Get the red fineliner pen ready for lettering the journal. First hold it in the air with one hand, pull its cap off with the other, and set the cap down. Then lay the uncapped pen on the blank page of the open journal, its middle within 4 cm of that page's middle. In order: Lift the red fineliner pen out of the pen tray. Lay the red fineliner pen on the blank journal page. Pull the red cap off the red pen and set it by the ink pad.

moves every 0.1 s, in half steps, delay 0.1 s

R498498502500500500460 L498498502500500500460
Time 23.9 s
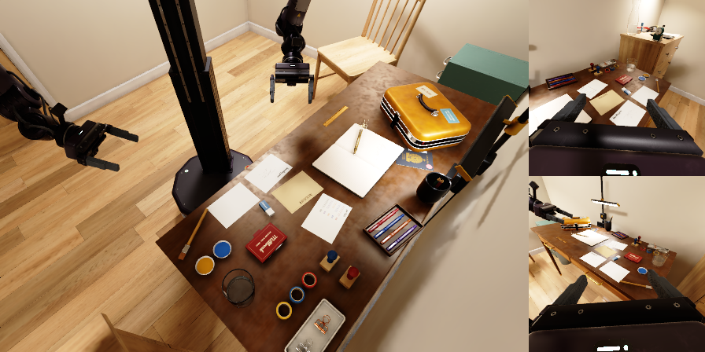C553 R406634371593535488493486401110e310547416 L518638427493534406400500508110e543544489

R502496500504502500460 L506502496502500498460
R508490498508502502460 L517508485504502494460
R520480495514504503500 L535518469509504488500
R532470491524508505500 L552528454515506481460
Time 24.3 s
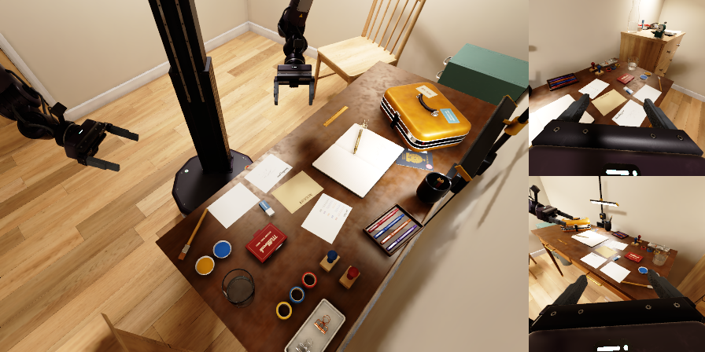C553 R407633371593536489491491401109e310546416 L521640424493536407400503509091e544544488

R538464488530512507460 L566534441517506477460
R541460486532514509460 L571536437519506477460
R542460488532514509460 L573536437519508477460
R540460488532514507472 L573536435521510475471
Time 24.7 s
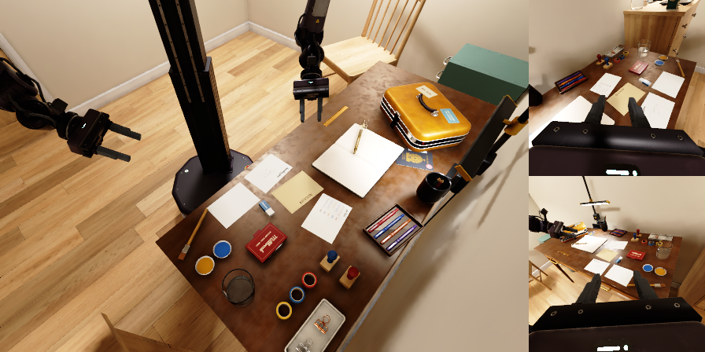C553 R416625368589544489482513403051e310542414 L535647411496549413403518515034e547540480

R540460488532514507500 L571534437521510475500
R540460488532514507500 L571528437521510477500
R539458486530516509500 L570510441521512479500
R539458486530518509500 L564488445523512479500
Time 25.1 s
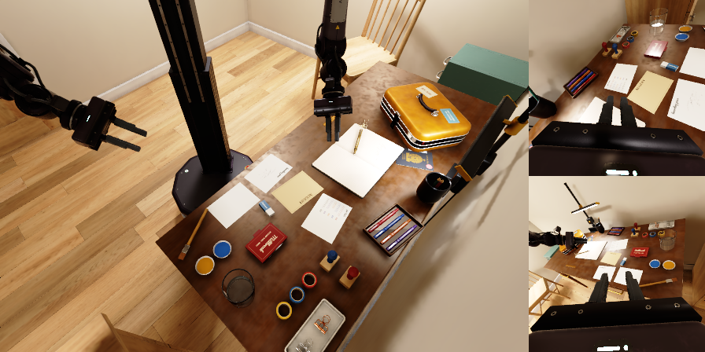C553 R425616365586551491470536411030e313539410 L552655396499562422409532527012e549540474

R540458488530518509500 L560464447523512479500
R540460488530518509500 L556440450521514479500
R538460488530518507500 L554430454521516481500
R537458486530520507500 L554428454523516481500
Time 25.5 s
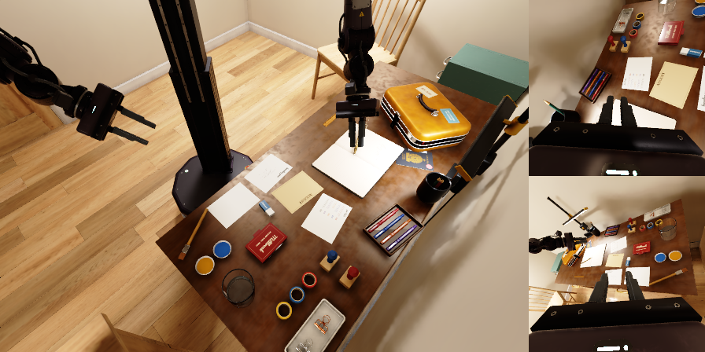C553 R435607361581558493456552427030e318536404 L566646384502574433418540542012e552529465

R540460488530520509500 L554426452521516481500
R542458488528520509500e545478464 L554426452521516483500
R538460488526520509500 L552432458521514485500
R532464491524518509500 L548438462519514487500
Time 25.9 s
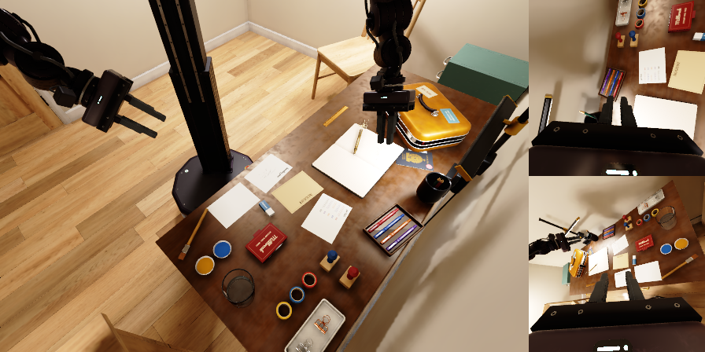C553 R444599358576564494443563448030e325533398 L578631372505584446430542558012e552518460

R528468493520516507500 L543444470517514487500
R522476495514514505500 L527456483514510491500
R514484497510510504500 L516470491512506496500
R508486498508508502500 L512476492510506496500
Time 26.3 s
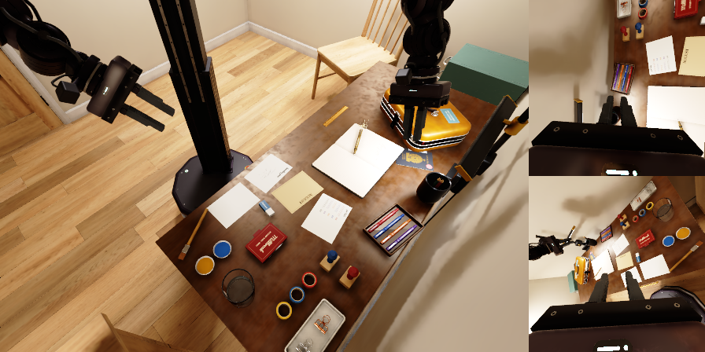C553 R450593356572569495434566465030e332530393 L587620366507589455439540568012e552528461

R508486498508506502500 L510476490508506496500
R510486498508506504500 L510478490508506496500e493518464
R512486498508506504500 L512478490506506496500e496498462
R510488498506506502500 L514478489506504496500e496486462
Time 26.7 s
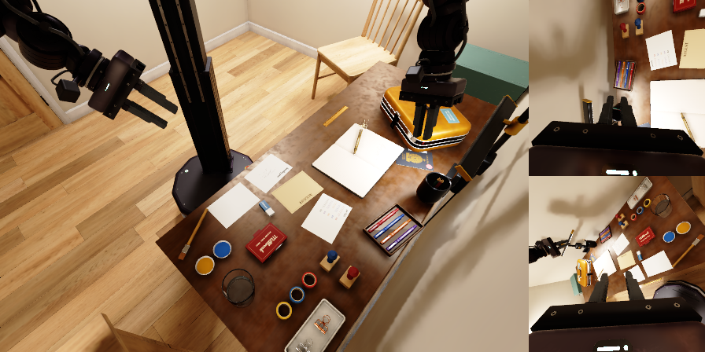C553 R452590355571571496431567472030e336529391 L590616362508591460444537574012e551534456

R506490500506506502500 L512478492506504496500e498478460
R506490502504504502500 L510478496e499482470
R500494502502502502500
R498496502 L498496504
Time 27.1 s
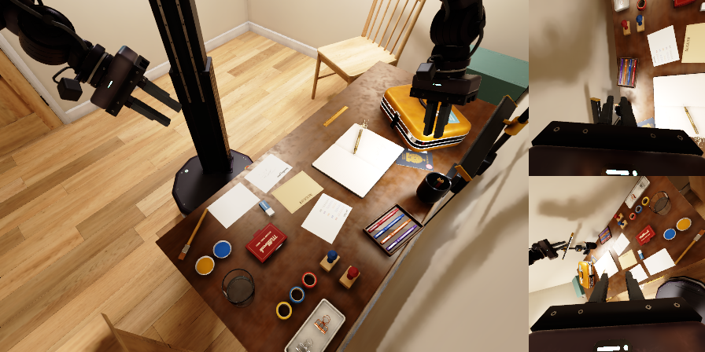C553 R454589354569572497429567478030e339527390 L593612360509592463446536576012e551529450

hold
hold
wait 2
R494498504 L494494504
L492494504
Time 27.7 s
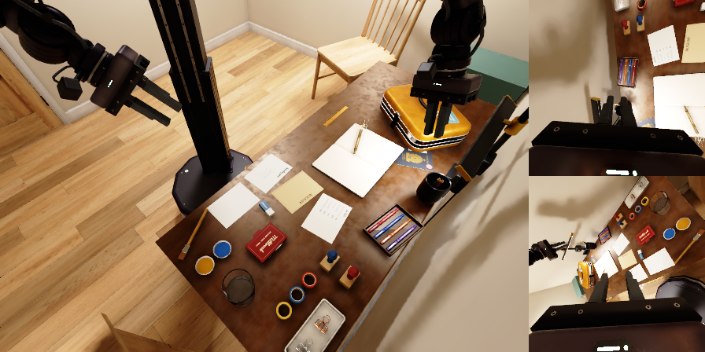C553 R455588354569572497429567478030e339527390 L593612360509592463446536576012e551529450

hold
hold
hold
hold
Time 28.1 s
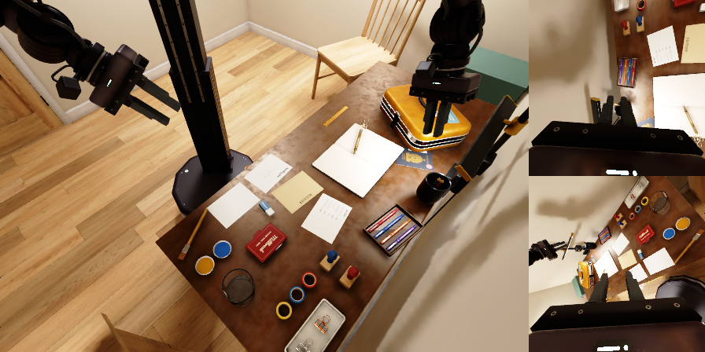C553 R454588354569572497429567478030e338527390 L593612360509592463446536576012e551529450

R496502502 L496500502
R496508502e504510498 L496506504e498514490
R496518502e504522498 L496516504e498526490
R498526502e506532498 L496526504e498536490
R498534502e506536498 L496534502e498540490
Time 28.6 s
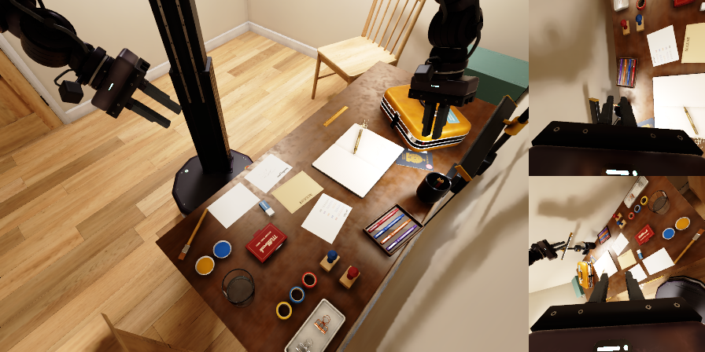C553 R454591354569572497429567478030e338530390 L593614360509592463446536576012e551531450

R498544502e506540498 L496544502e498546488
R498546502e506544498 L498544502e498548488
R498542502e504542498 L498540504e498546490
R496538504e504542498 L496536504500500498500e498546492
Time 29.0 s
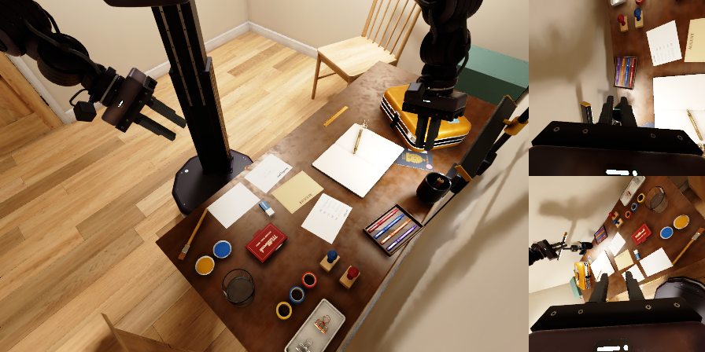C553 R454600354569572497429567478030e339538390 L593624360509592463446536576012e551540450

R496534504e504538498 L496532504e498542492
R498536504e506538498 L496536504e498542490
R498536502e506536498 L498534502e498542490
R498536502e504538498 L496534502e498544490
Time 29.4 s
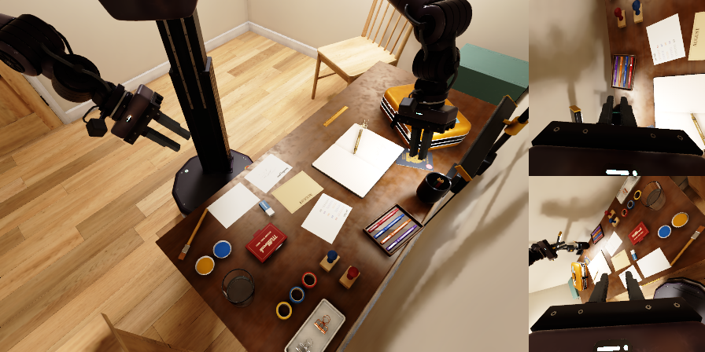C553 R454609354569572497429567478030e339547390 L593632361509592463446536576012e551548450

R498536502e504540498 L496536502e498544490
R498538502e504538498 L496536504e498544490
R496532502e504536498 L498530502e498542490
R498534502e504538498 L498534504e498542490
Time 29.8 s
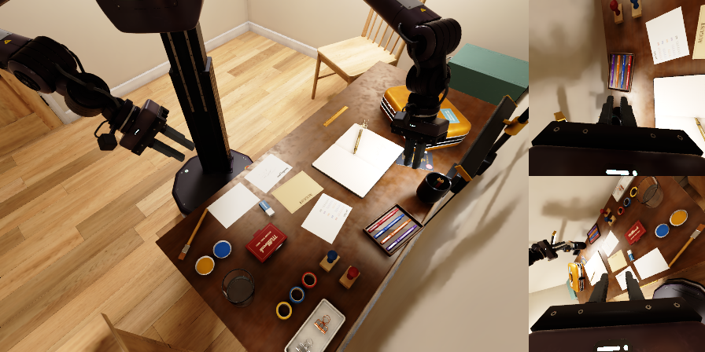C553 R454618354569572497429567478030e339555390 L593641360509592463446536576012e551557450

R498536502e506538498 L496536504e498542490
R498534502e504534498 L496532504e498538490
R498528502e504530498 L498526502e498536492
R498532502e504534498 L498530502e498540492
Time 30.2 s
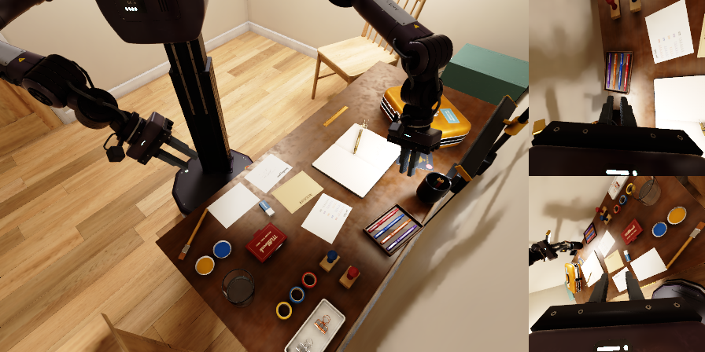C553 R454625354569572497429567478030e339563390 L593649360509593463446536576012e551565450

R498534502e504536498 L496534504e498542492
R498536502e504538498 L496534502e498542490
R498536502e504538498 L498534502e498542490
R496536502e504540498 L498536502e498544492
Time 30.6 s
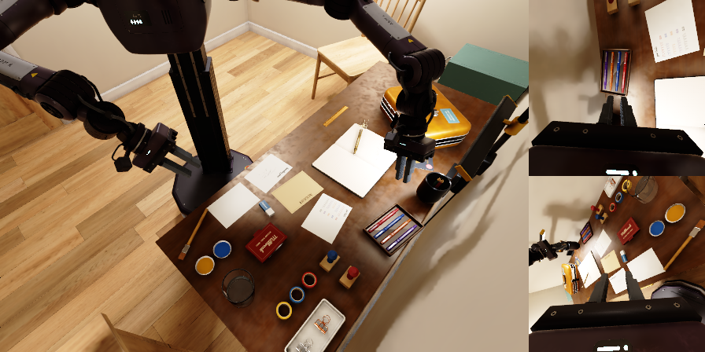C553 R454633354569572497429567478030e339571390 L593656360509592463446536576012e551572450

R498538504e504542498 L498538504e498548492
R498536502e504540498 L496536504e498544492
R498536502e504538498 L496536504e498542492
R498534502e504536498 L498532502e498542492
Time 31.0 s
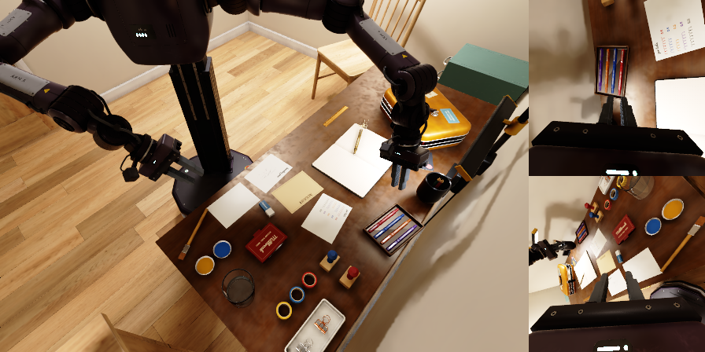C553 R454642354569572497429567478030e339580390 L593665360509592463446536576012e551581450

R498528502e502534498 L498526502e498540492
R498516502e502526498 L496516502e500532494
R498506502
hold
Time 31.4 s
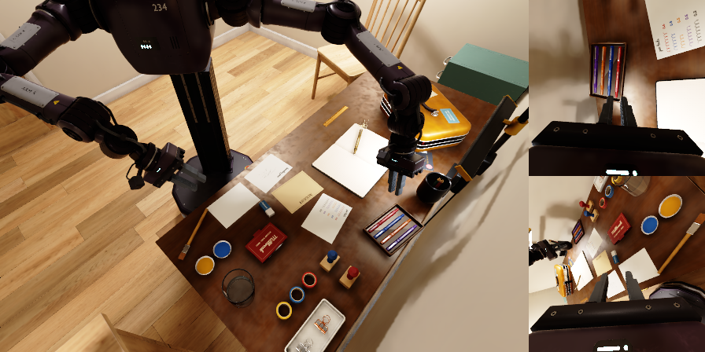C553 R454648354569572497429567478030e339587390 L593672360509592463446536576012e551589450

hold
hold
hold
L500510496
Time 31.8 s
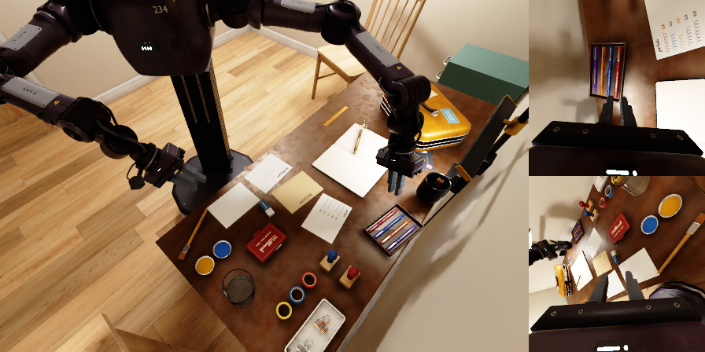C553 R454648354569572497429567478030e339587390 L593671360509592463446536576012e551589450

L502522488
L501536476
L503546468500500500500
L501544466
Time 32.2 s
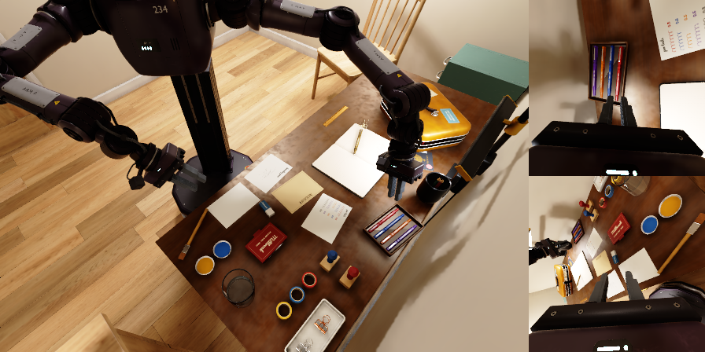C553 R454648354569572497429567478030e339587390 L593677357509593463446536576012e549592445

L501536474
L501526486
L500512494
L498504500
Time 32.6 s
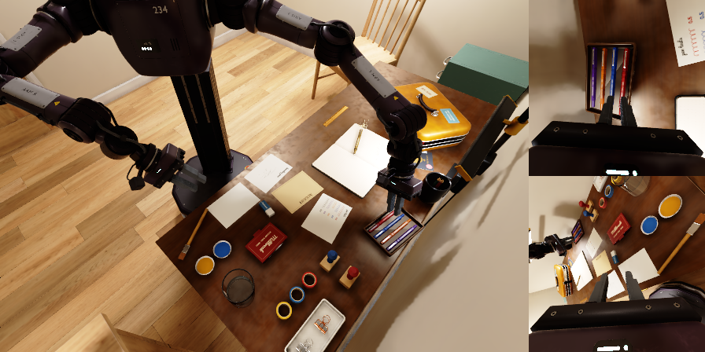C553 R454648354569572497429567478030e339587390 L594686351509593463446536577012e545595433

hold
hold
L494504502
L494510502
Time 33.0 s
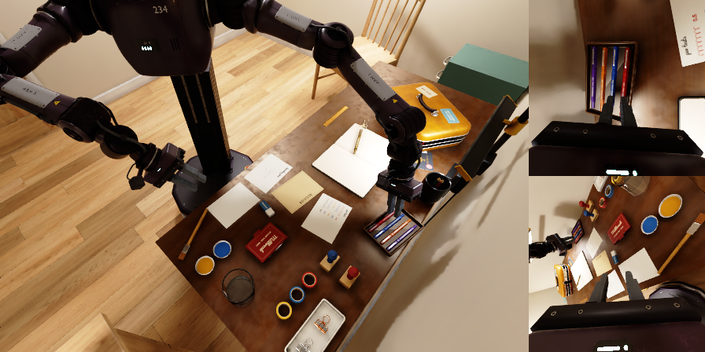C553 R454648354569572497429567478030e339587390 L594686351509592463446536576012e544596432

L496510502e491502482
L498506504e493498484
L498502502e491502482
L500502500e489506478
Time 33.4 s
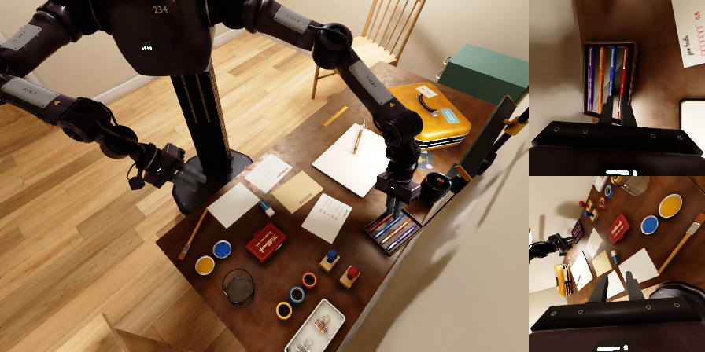C553 R454648354569572497429567478030e339587390 L594689350509592463446536576012e543595431

R498500502 L502502498e489506474
L502502496e485506475
L502502494e483506473
L502500494
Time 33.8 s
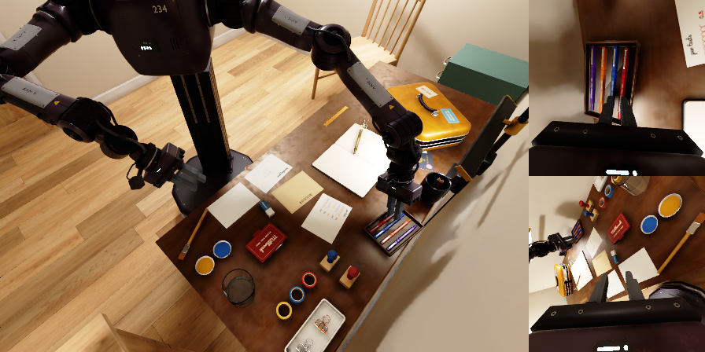C553 R454648354569572497429567478030e339587390 L595689349509592463446536576012e542595428

L500498498
L496494504
L489494512
L485494521e519482531
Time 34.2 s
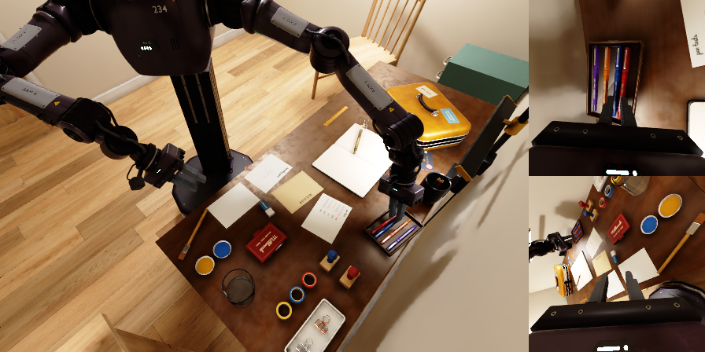C553 R454648354569572497429567478030e339587390 L596689348509593463446536577012e541595427

L487494519
hold
L496498502
hold
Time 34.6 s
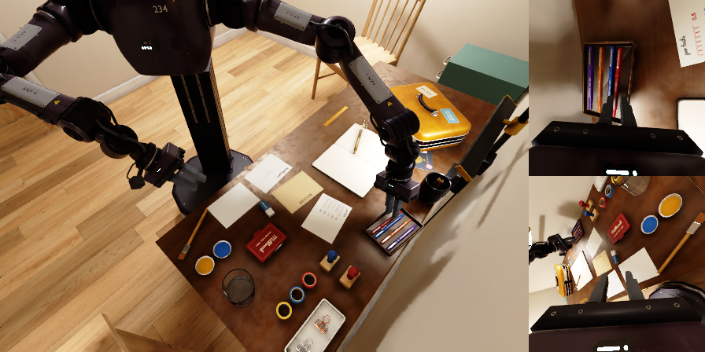C553 R454648355569572497429567478030e339587390 L594688351509592463446536576012e545592432

hold
hold
L498496506
L498496506
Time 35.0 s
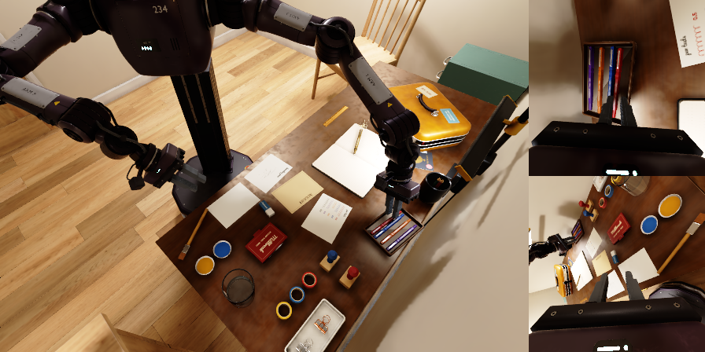C553 R454648354569572497429567478030e339587390 L594688351509592463446536576012e545592432

L498496504
hold
hold
L498498500
L500502500500498500500
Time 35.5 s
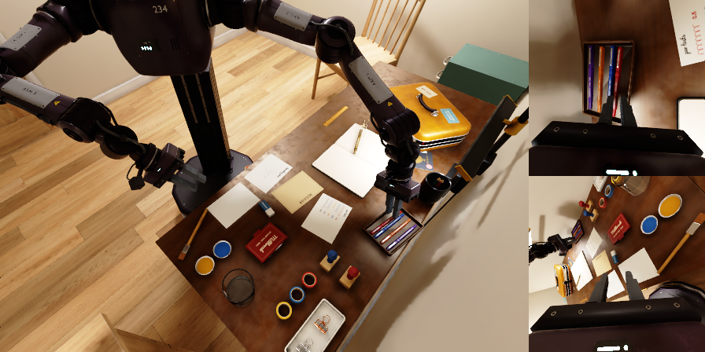C553 R454648354569572497429567478030e339587390 L594688351509592463446536576012e545592433

L500506500
L498506500
L498506500
L498506500
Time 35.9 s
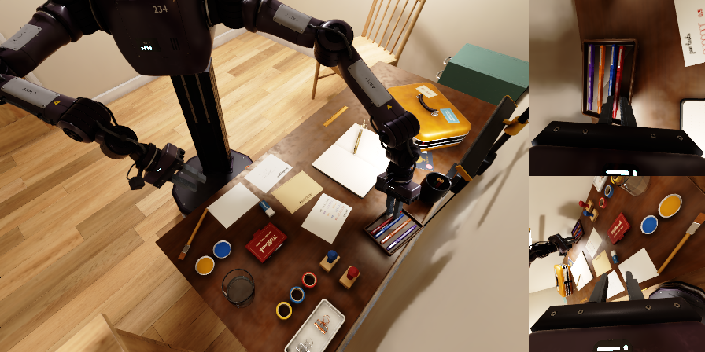C553 R454648354569572497429567478030e339587390 L594690351509593463446536576012e544593431

L498504502
L496502502500500500488
hold
hold
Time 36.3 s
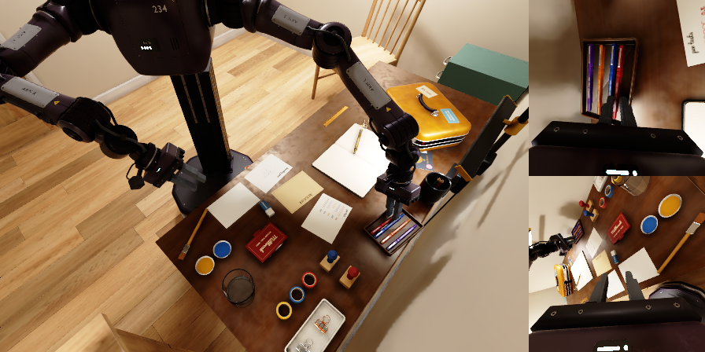C553 R454648354569572497429567478030e339587390 L595690350509592463446536576012e543594429

hold
hold
R500500502504504500500 L496492502e500492498
R504502504508508502500 L492480504
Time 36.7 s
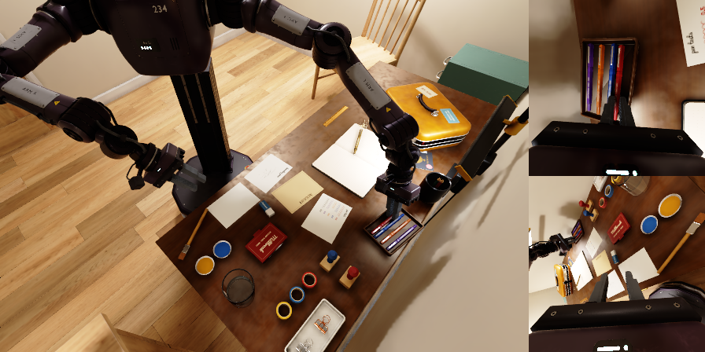C553 R454648354569572497429567478030e339587390 L595691350509593463445535576008e543595429

R506502506512512504500 L478462509500502500500
R506502510516516507500 L463450514500502502500
R508504512518520509500 L443444516502502504500
R510506512520522509500 L425446517502502506500
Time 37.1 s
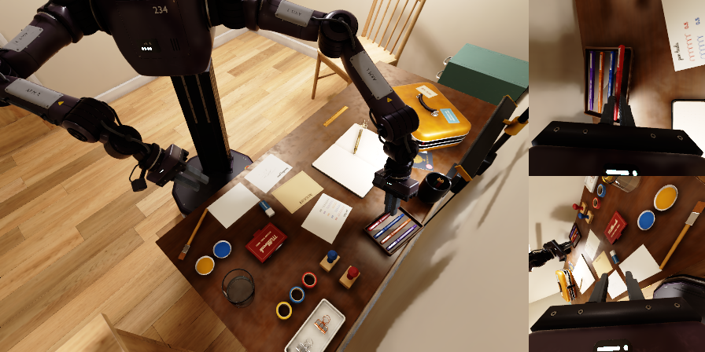C553 R456649355566575497425566491030e341588389 L591684351509593463446535576008e547588436

R510506510520522507500 L411454518502502506500
R510506510520522507500 L403466518502504506500
R510508510520524509500 L397478520502504508500
R512506509518524509500 L395486522502502508500
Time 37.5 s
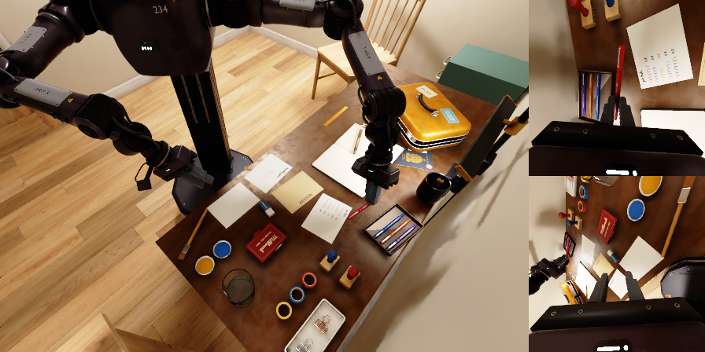C553 R458651357561579499422561514030e347588388 L572674355505593465446532578008e551583448

R512504511518524509500 L395490524502502506500
R510506512518524509500 L395490524502504506500
R510506510518524509500 L395490524504504508500
R510506510516524509500 L395488522502504508500
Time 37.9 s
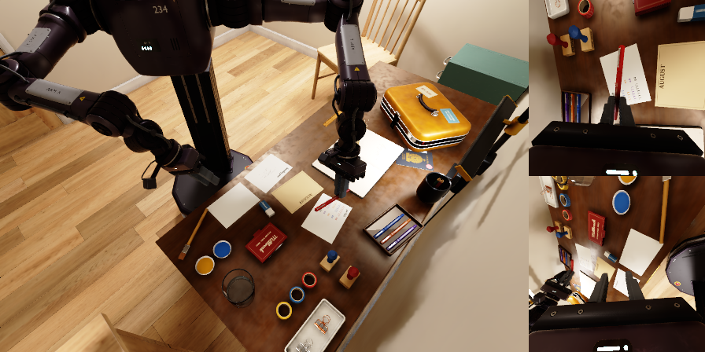C553 R461652359555583500423551537030e353589386 L549672360499594466446528580008e552582455

R510506510516524509500 L395490522502502506500
R512506509516524509500 L395490524502502506500
R512504509516524511500 L393490522502504508500
R510504512516526511500 L395490524502504508500
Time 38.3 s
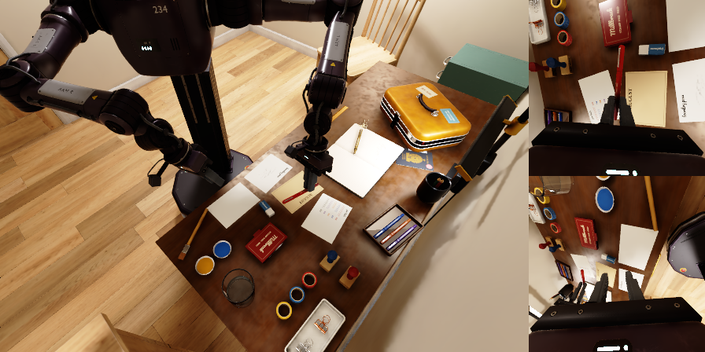C553 R464654360549587501428540557030e360590386 L527670365494595468447524581008e552582455

R510504510514526509500 L395490524502502506500
R510506510512526509500 L395490522502502506500e494500460
R510506510512526509500 L401490522502504506500
R508504510512522509500 L411488518502504506500
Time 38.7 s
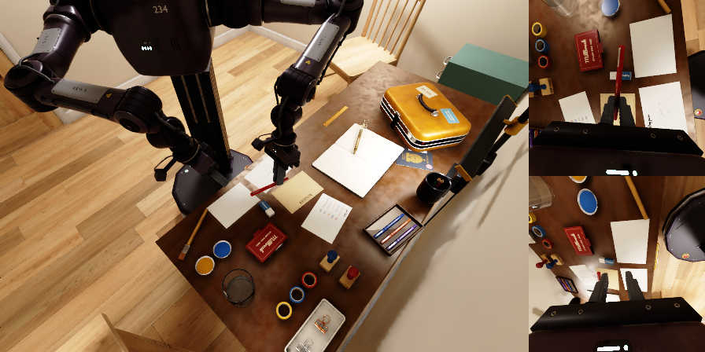C553 R467656362543590503439527574030e368590386 L504668370489595470447520583008e551582450

R506502508508516508500 L431494517
R504500506506512504500 L456496512
R500500504 L476496507500500502500
hold
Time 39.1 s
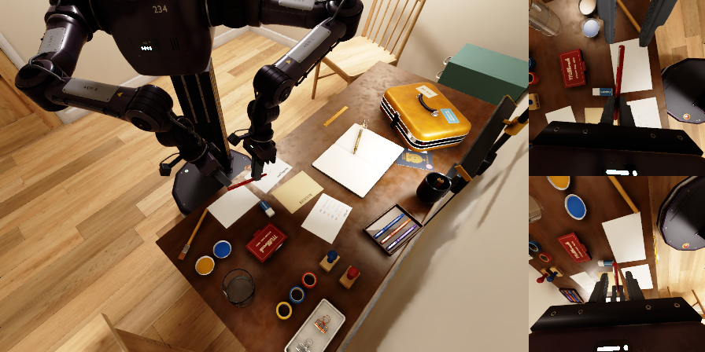C553 R469656363538592504448518584030e373590386 L489667373486595471448518584008e550583443

hold
hold
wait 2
L500500500
hold
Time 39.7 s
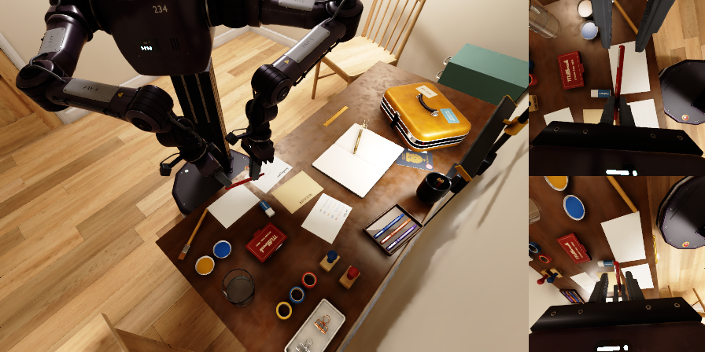C553 R469657363538592504449517584030e373590386 L488667373485595471448517584008e550583443

hold
hold
R502510502
R506522502
R510532502500498500500
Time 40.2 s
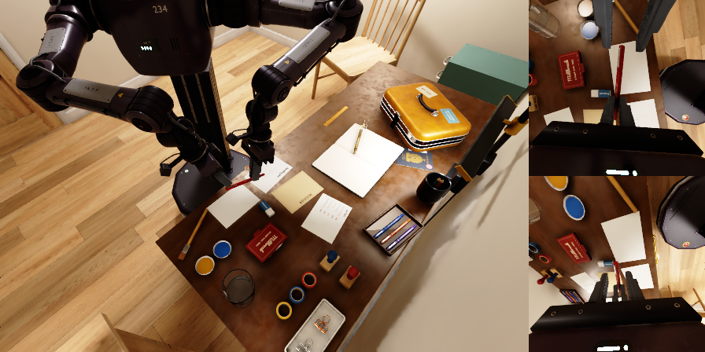C553 R469658363538592504449517584030e374590386 L488667373485595471448517584008e550583443

R512534502
R508526504
R504512504
hold
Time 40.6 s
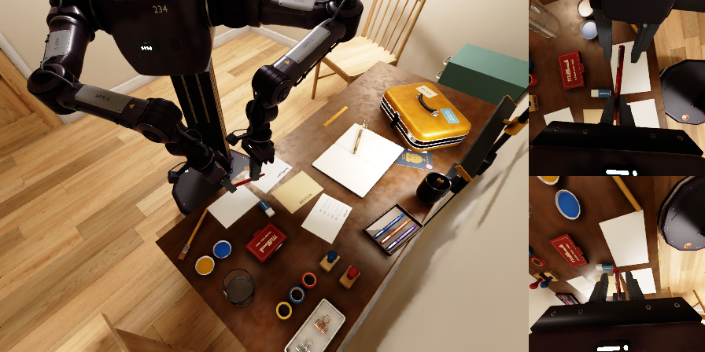C553 R472665363538592505448517584030e377593387 L488667373485595471448517584008e550583443

R498500502
R498500502500500500470
hold
hold
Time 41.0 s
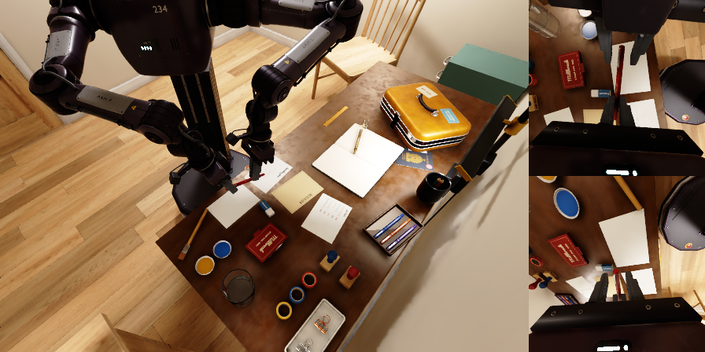C553 R472665363538592505448517584030e377594387 L488667373485595471448517584008e550583443

hold
hold
hold
hold
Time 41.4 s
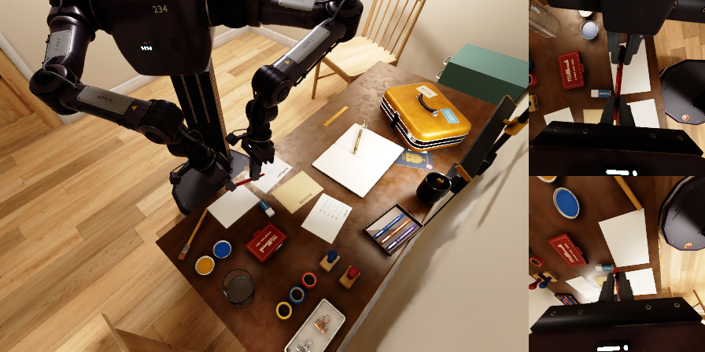C553 R472665363538592505448517584009e378594387 L488667373485595471448517584008e550583443

R494496500
R488496496
R476494489 L504500506
R463494482 L510502510
R467494483 L508500510
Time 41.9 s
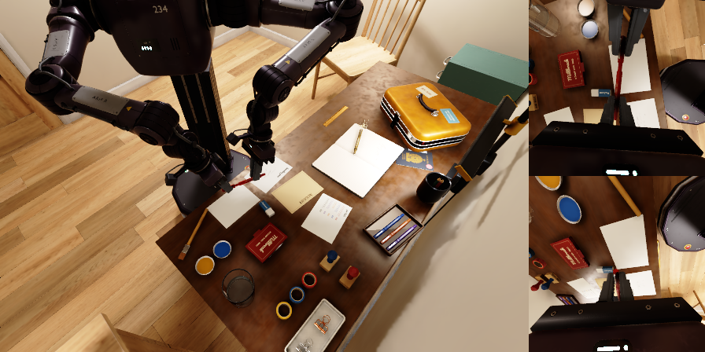C553 R469665361538592505448517584009e375593387 L489667373485595471448517584008e550583444

R474494489 L508500508
R484496495
hold
L498498502
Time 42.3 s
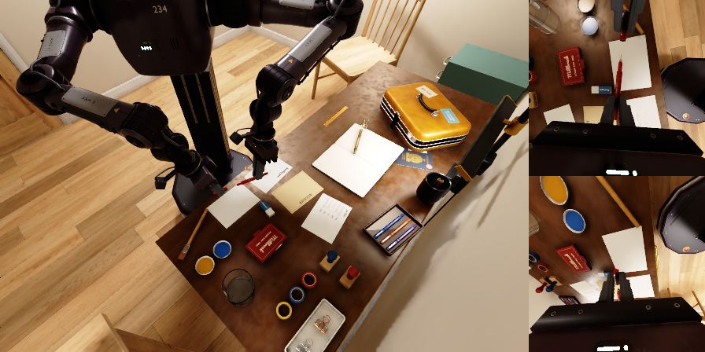C553 R465664359538592505448517584009e371593386 L491668374485595471448517584008e550583446

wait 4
R498498504
hold
hold
R498498502
hold
R500500500500502500500 L504498504
R504504498500508500500 L514500507502496500500
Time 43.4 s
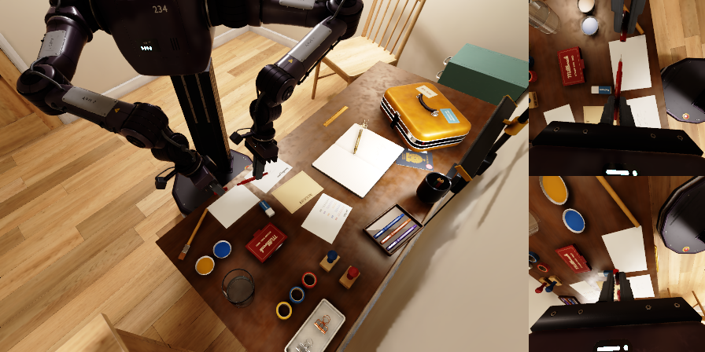C553 R465664359538592505448517584009e371593386 L491668374485595471448517584008e550583446

R510512496502516498500 L529502513502490498500
R516518489506526498500 L545504520504484496500
R519522485506532498500 L557504524504480496500
R523526485506534496500 L563504525504476496500
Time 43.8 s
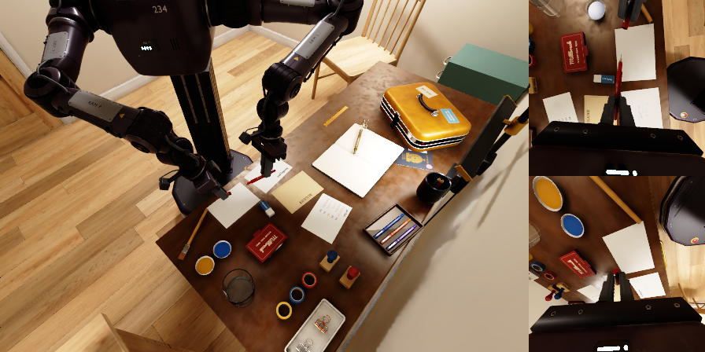C553 R468667357539592502462515591009e373595387 L499668377489596472441516579008e551582451

R523526483508536494500 L565506527504476494500
R521526483508538494500 L565506527504476494500
R523526483508536494500 L565506525504476494500
R523528483508536494500 L567504525504476494500
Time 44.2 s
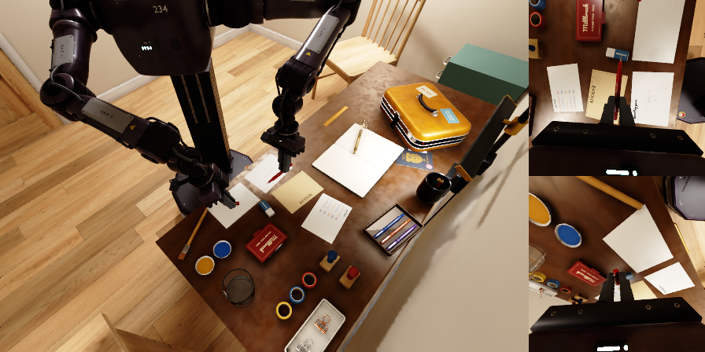C553 R473674353542591496489510599009e378600389 L513670383498597474428516567008e552581460

R521526483508534494500 L567504527504476496500
R521526483508534494500 L567506527502476496500
R521532485508530494500 L565506527502476494500
R519540485506524496500 L565504527502476494500
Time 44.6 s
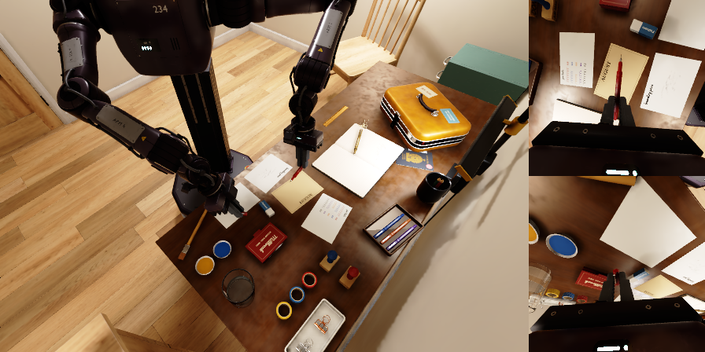C553 R479680348545589491515503599009e383605392 L529672388506597476417518553008e552579468

R517544487502516496500 L565504525500478494500
R514542491500508498500 L567504525500478494500e497502528
R508534496e545498518 L565504527500476494500e497506524
R502518500 L565504527500476492500
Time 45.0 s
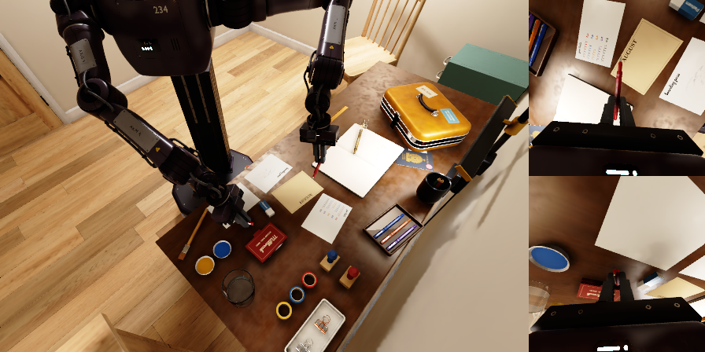C553 R483690345545588488525500597009e392609396 L544673394514597479410521538008e552578475

R498506502500500500517 L565504525500476492500
L565506525498476494500
L561512525498480494500
L553524522498484494500
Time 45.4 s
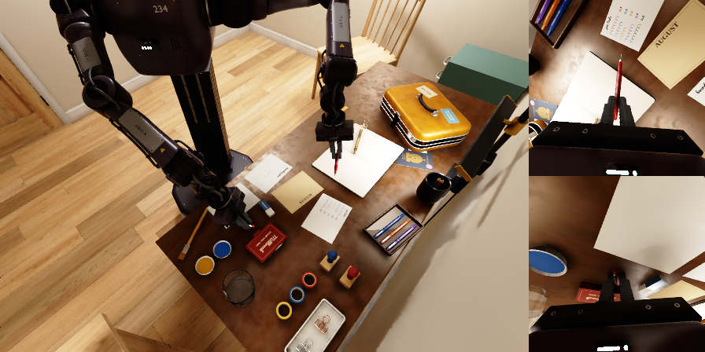C553 R483692345545588488525500597014e395608397 L559675399522596481406526521008e551577479

R498498506 L543536518500490496500
L531544515500494498500
R492490506 L520544509
R486478507 L512536507
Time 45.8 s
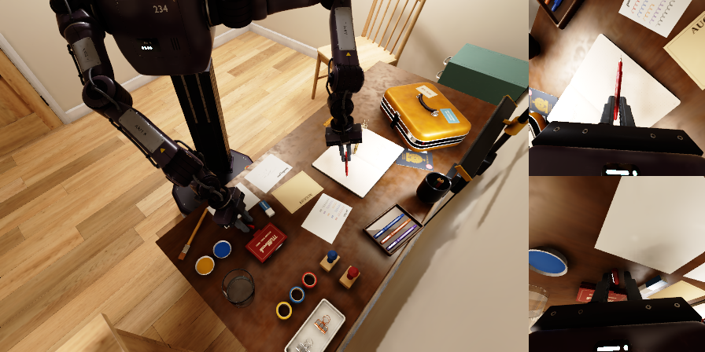C553 R483692345545589488525500597026e395608397 L567684402525595483405528514008e551577479

R480458507 L504522506
R472438509 L498510502
R468424509 L498504502
R468418509
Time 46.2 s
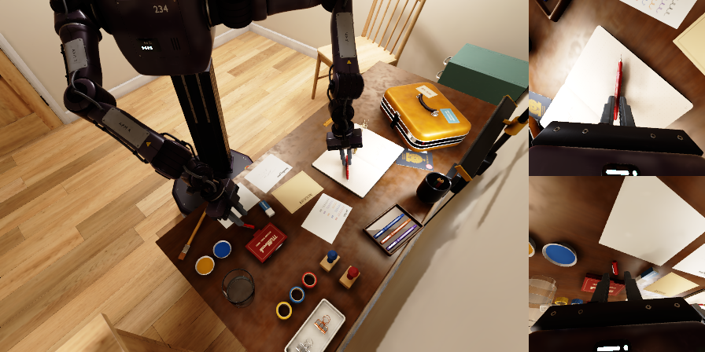C553 R479682346545588488525500597026e385607393 L569689403525595483405528514008e551577476

R474426509
R480446509
R486468507
hold
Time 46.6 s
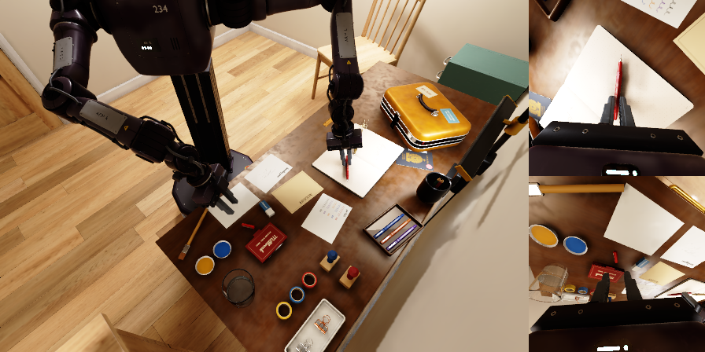C553 R474668348545588488525500597026e376603390 L569689403525595483405528514008e551577476

R498496500
R498498502
hold
hold
R498498502 L498496502500500500510
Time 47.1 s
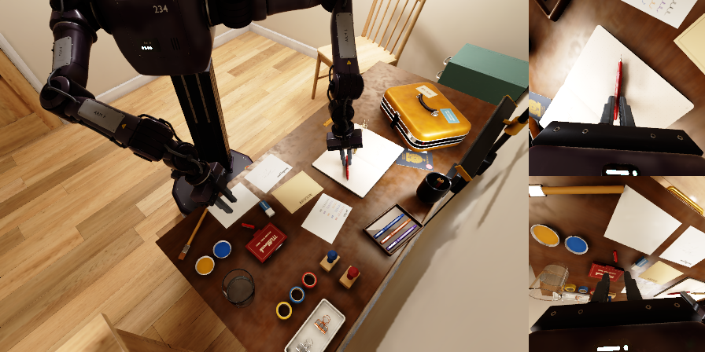C553 R473667348545588488525500597026e375603389 L569689403525595483405528514008e551577476

L498498502500500500506
L498498500
hold
hold
hold
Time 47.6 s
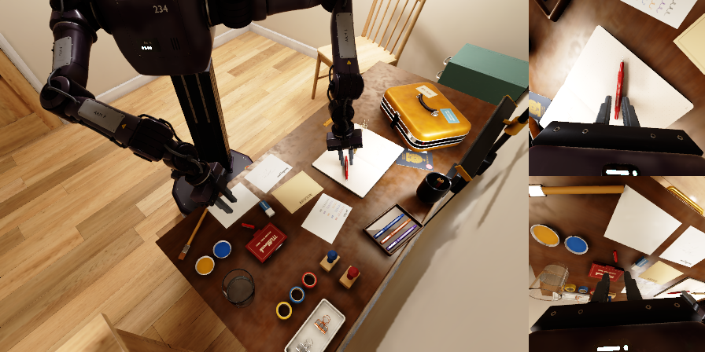C553 R473667348545588488525500597026e375603389 L569689403525595483405528514015e551577476

L496492504
L494482506
L490462508500500500526e495502524
L484440511
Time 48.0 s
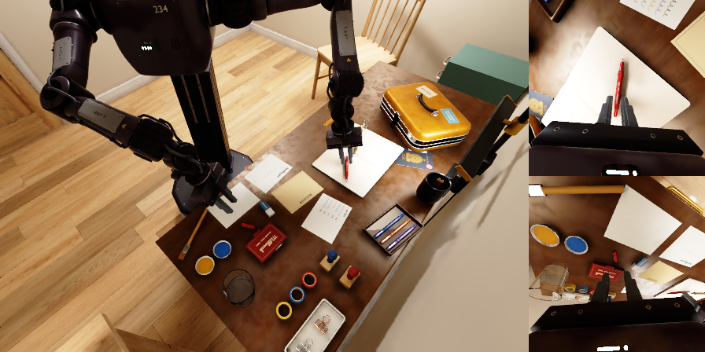C553 R473667348545588488525500597026e375603389 L568686403525595483405528514014e551577477

L481422515
L477412517500500500500
L479418515
L485438513
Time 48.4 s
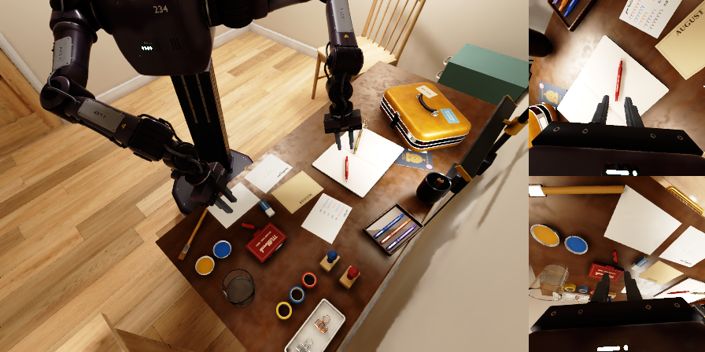C553 R473667348545588488525500597026e375603389 L564669406525595482405528514034e548576487

L490462506
L496484502
L498496502
hold
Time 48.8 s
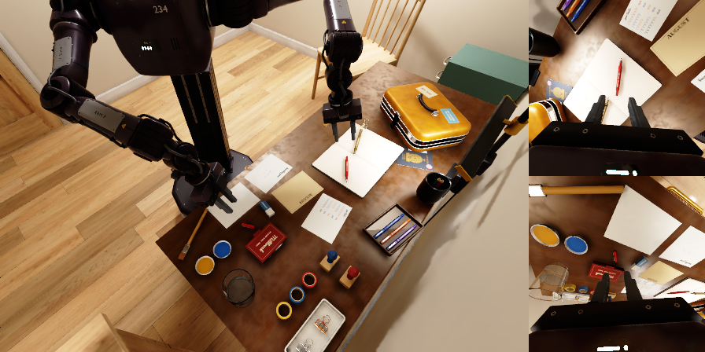C553 R473667348545588488525500597026e375603389 L563663407525595482405528514040e547575491

hold
hold
hold
hold
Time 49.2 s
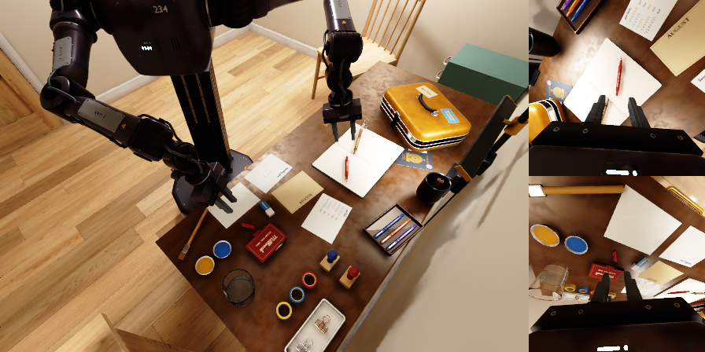C553 R473667348545588488525500597026e375603389 L563663407525595482405528514040e547575491

hold
hold
hold
hold
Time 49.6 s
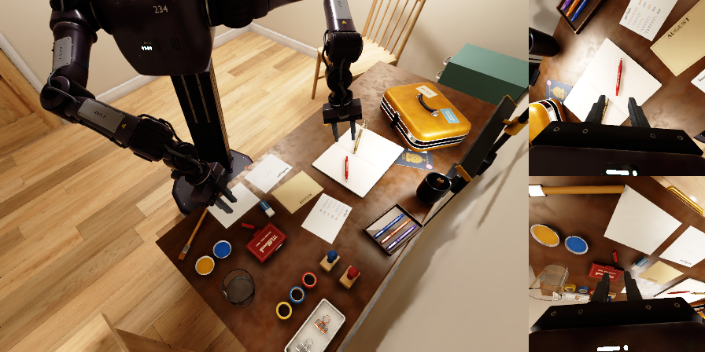C553 R473667348545588488525500597026e375603389 L563663407525595483405528514040e547575491

done
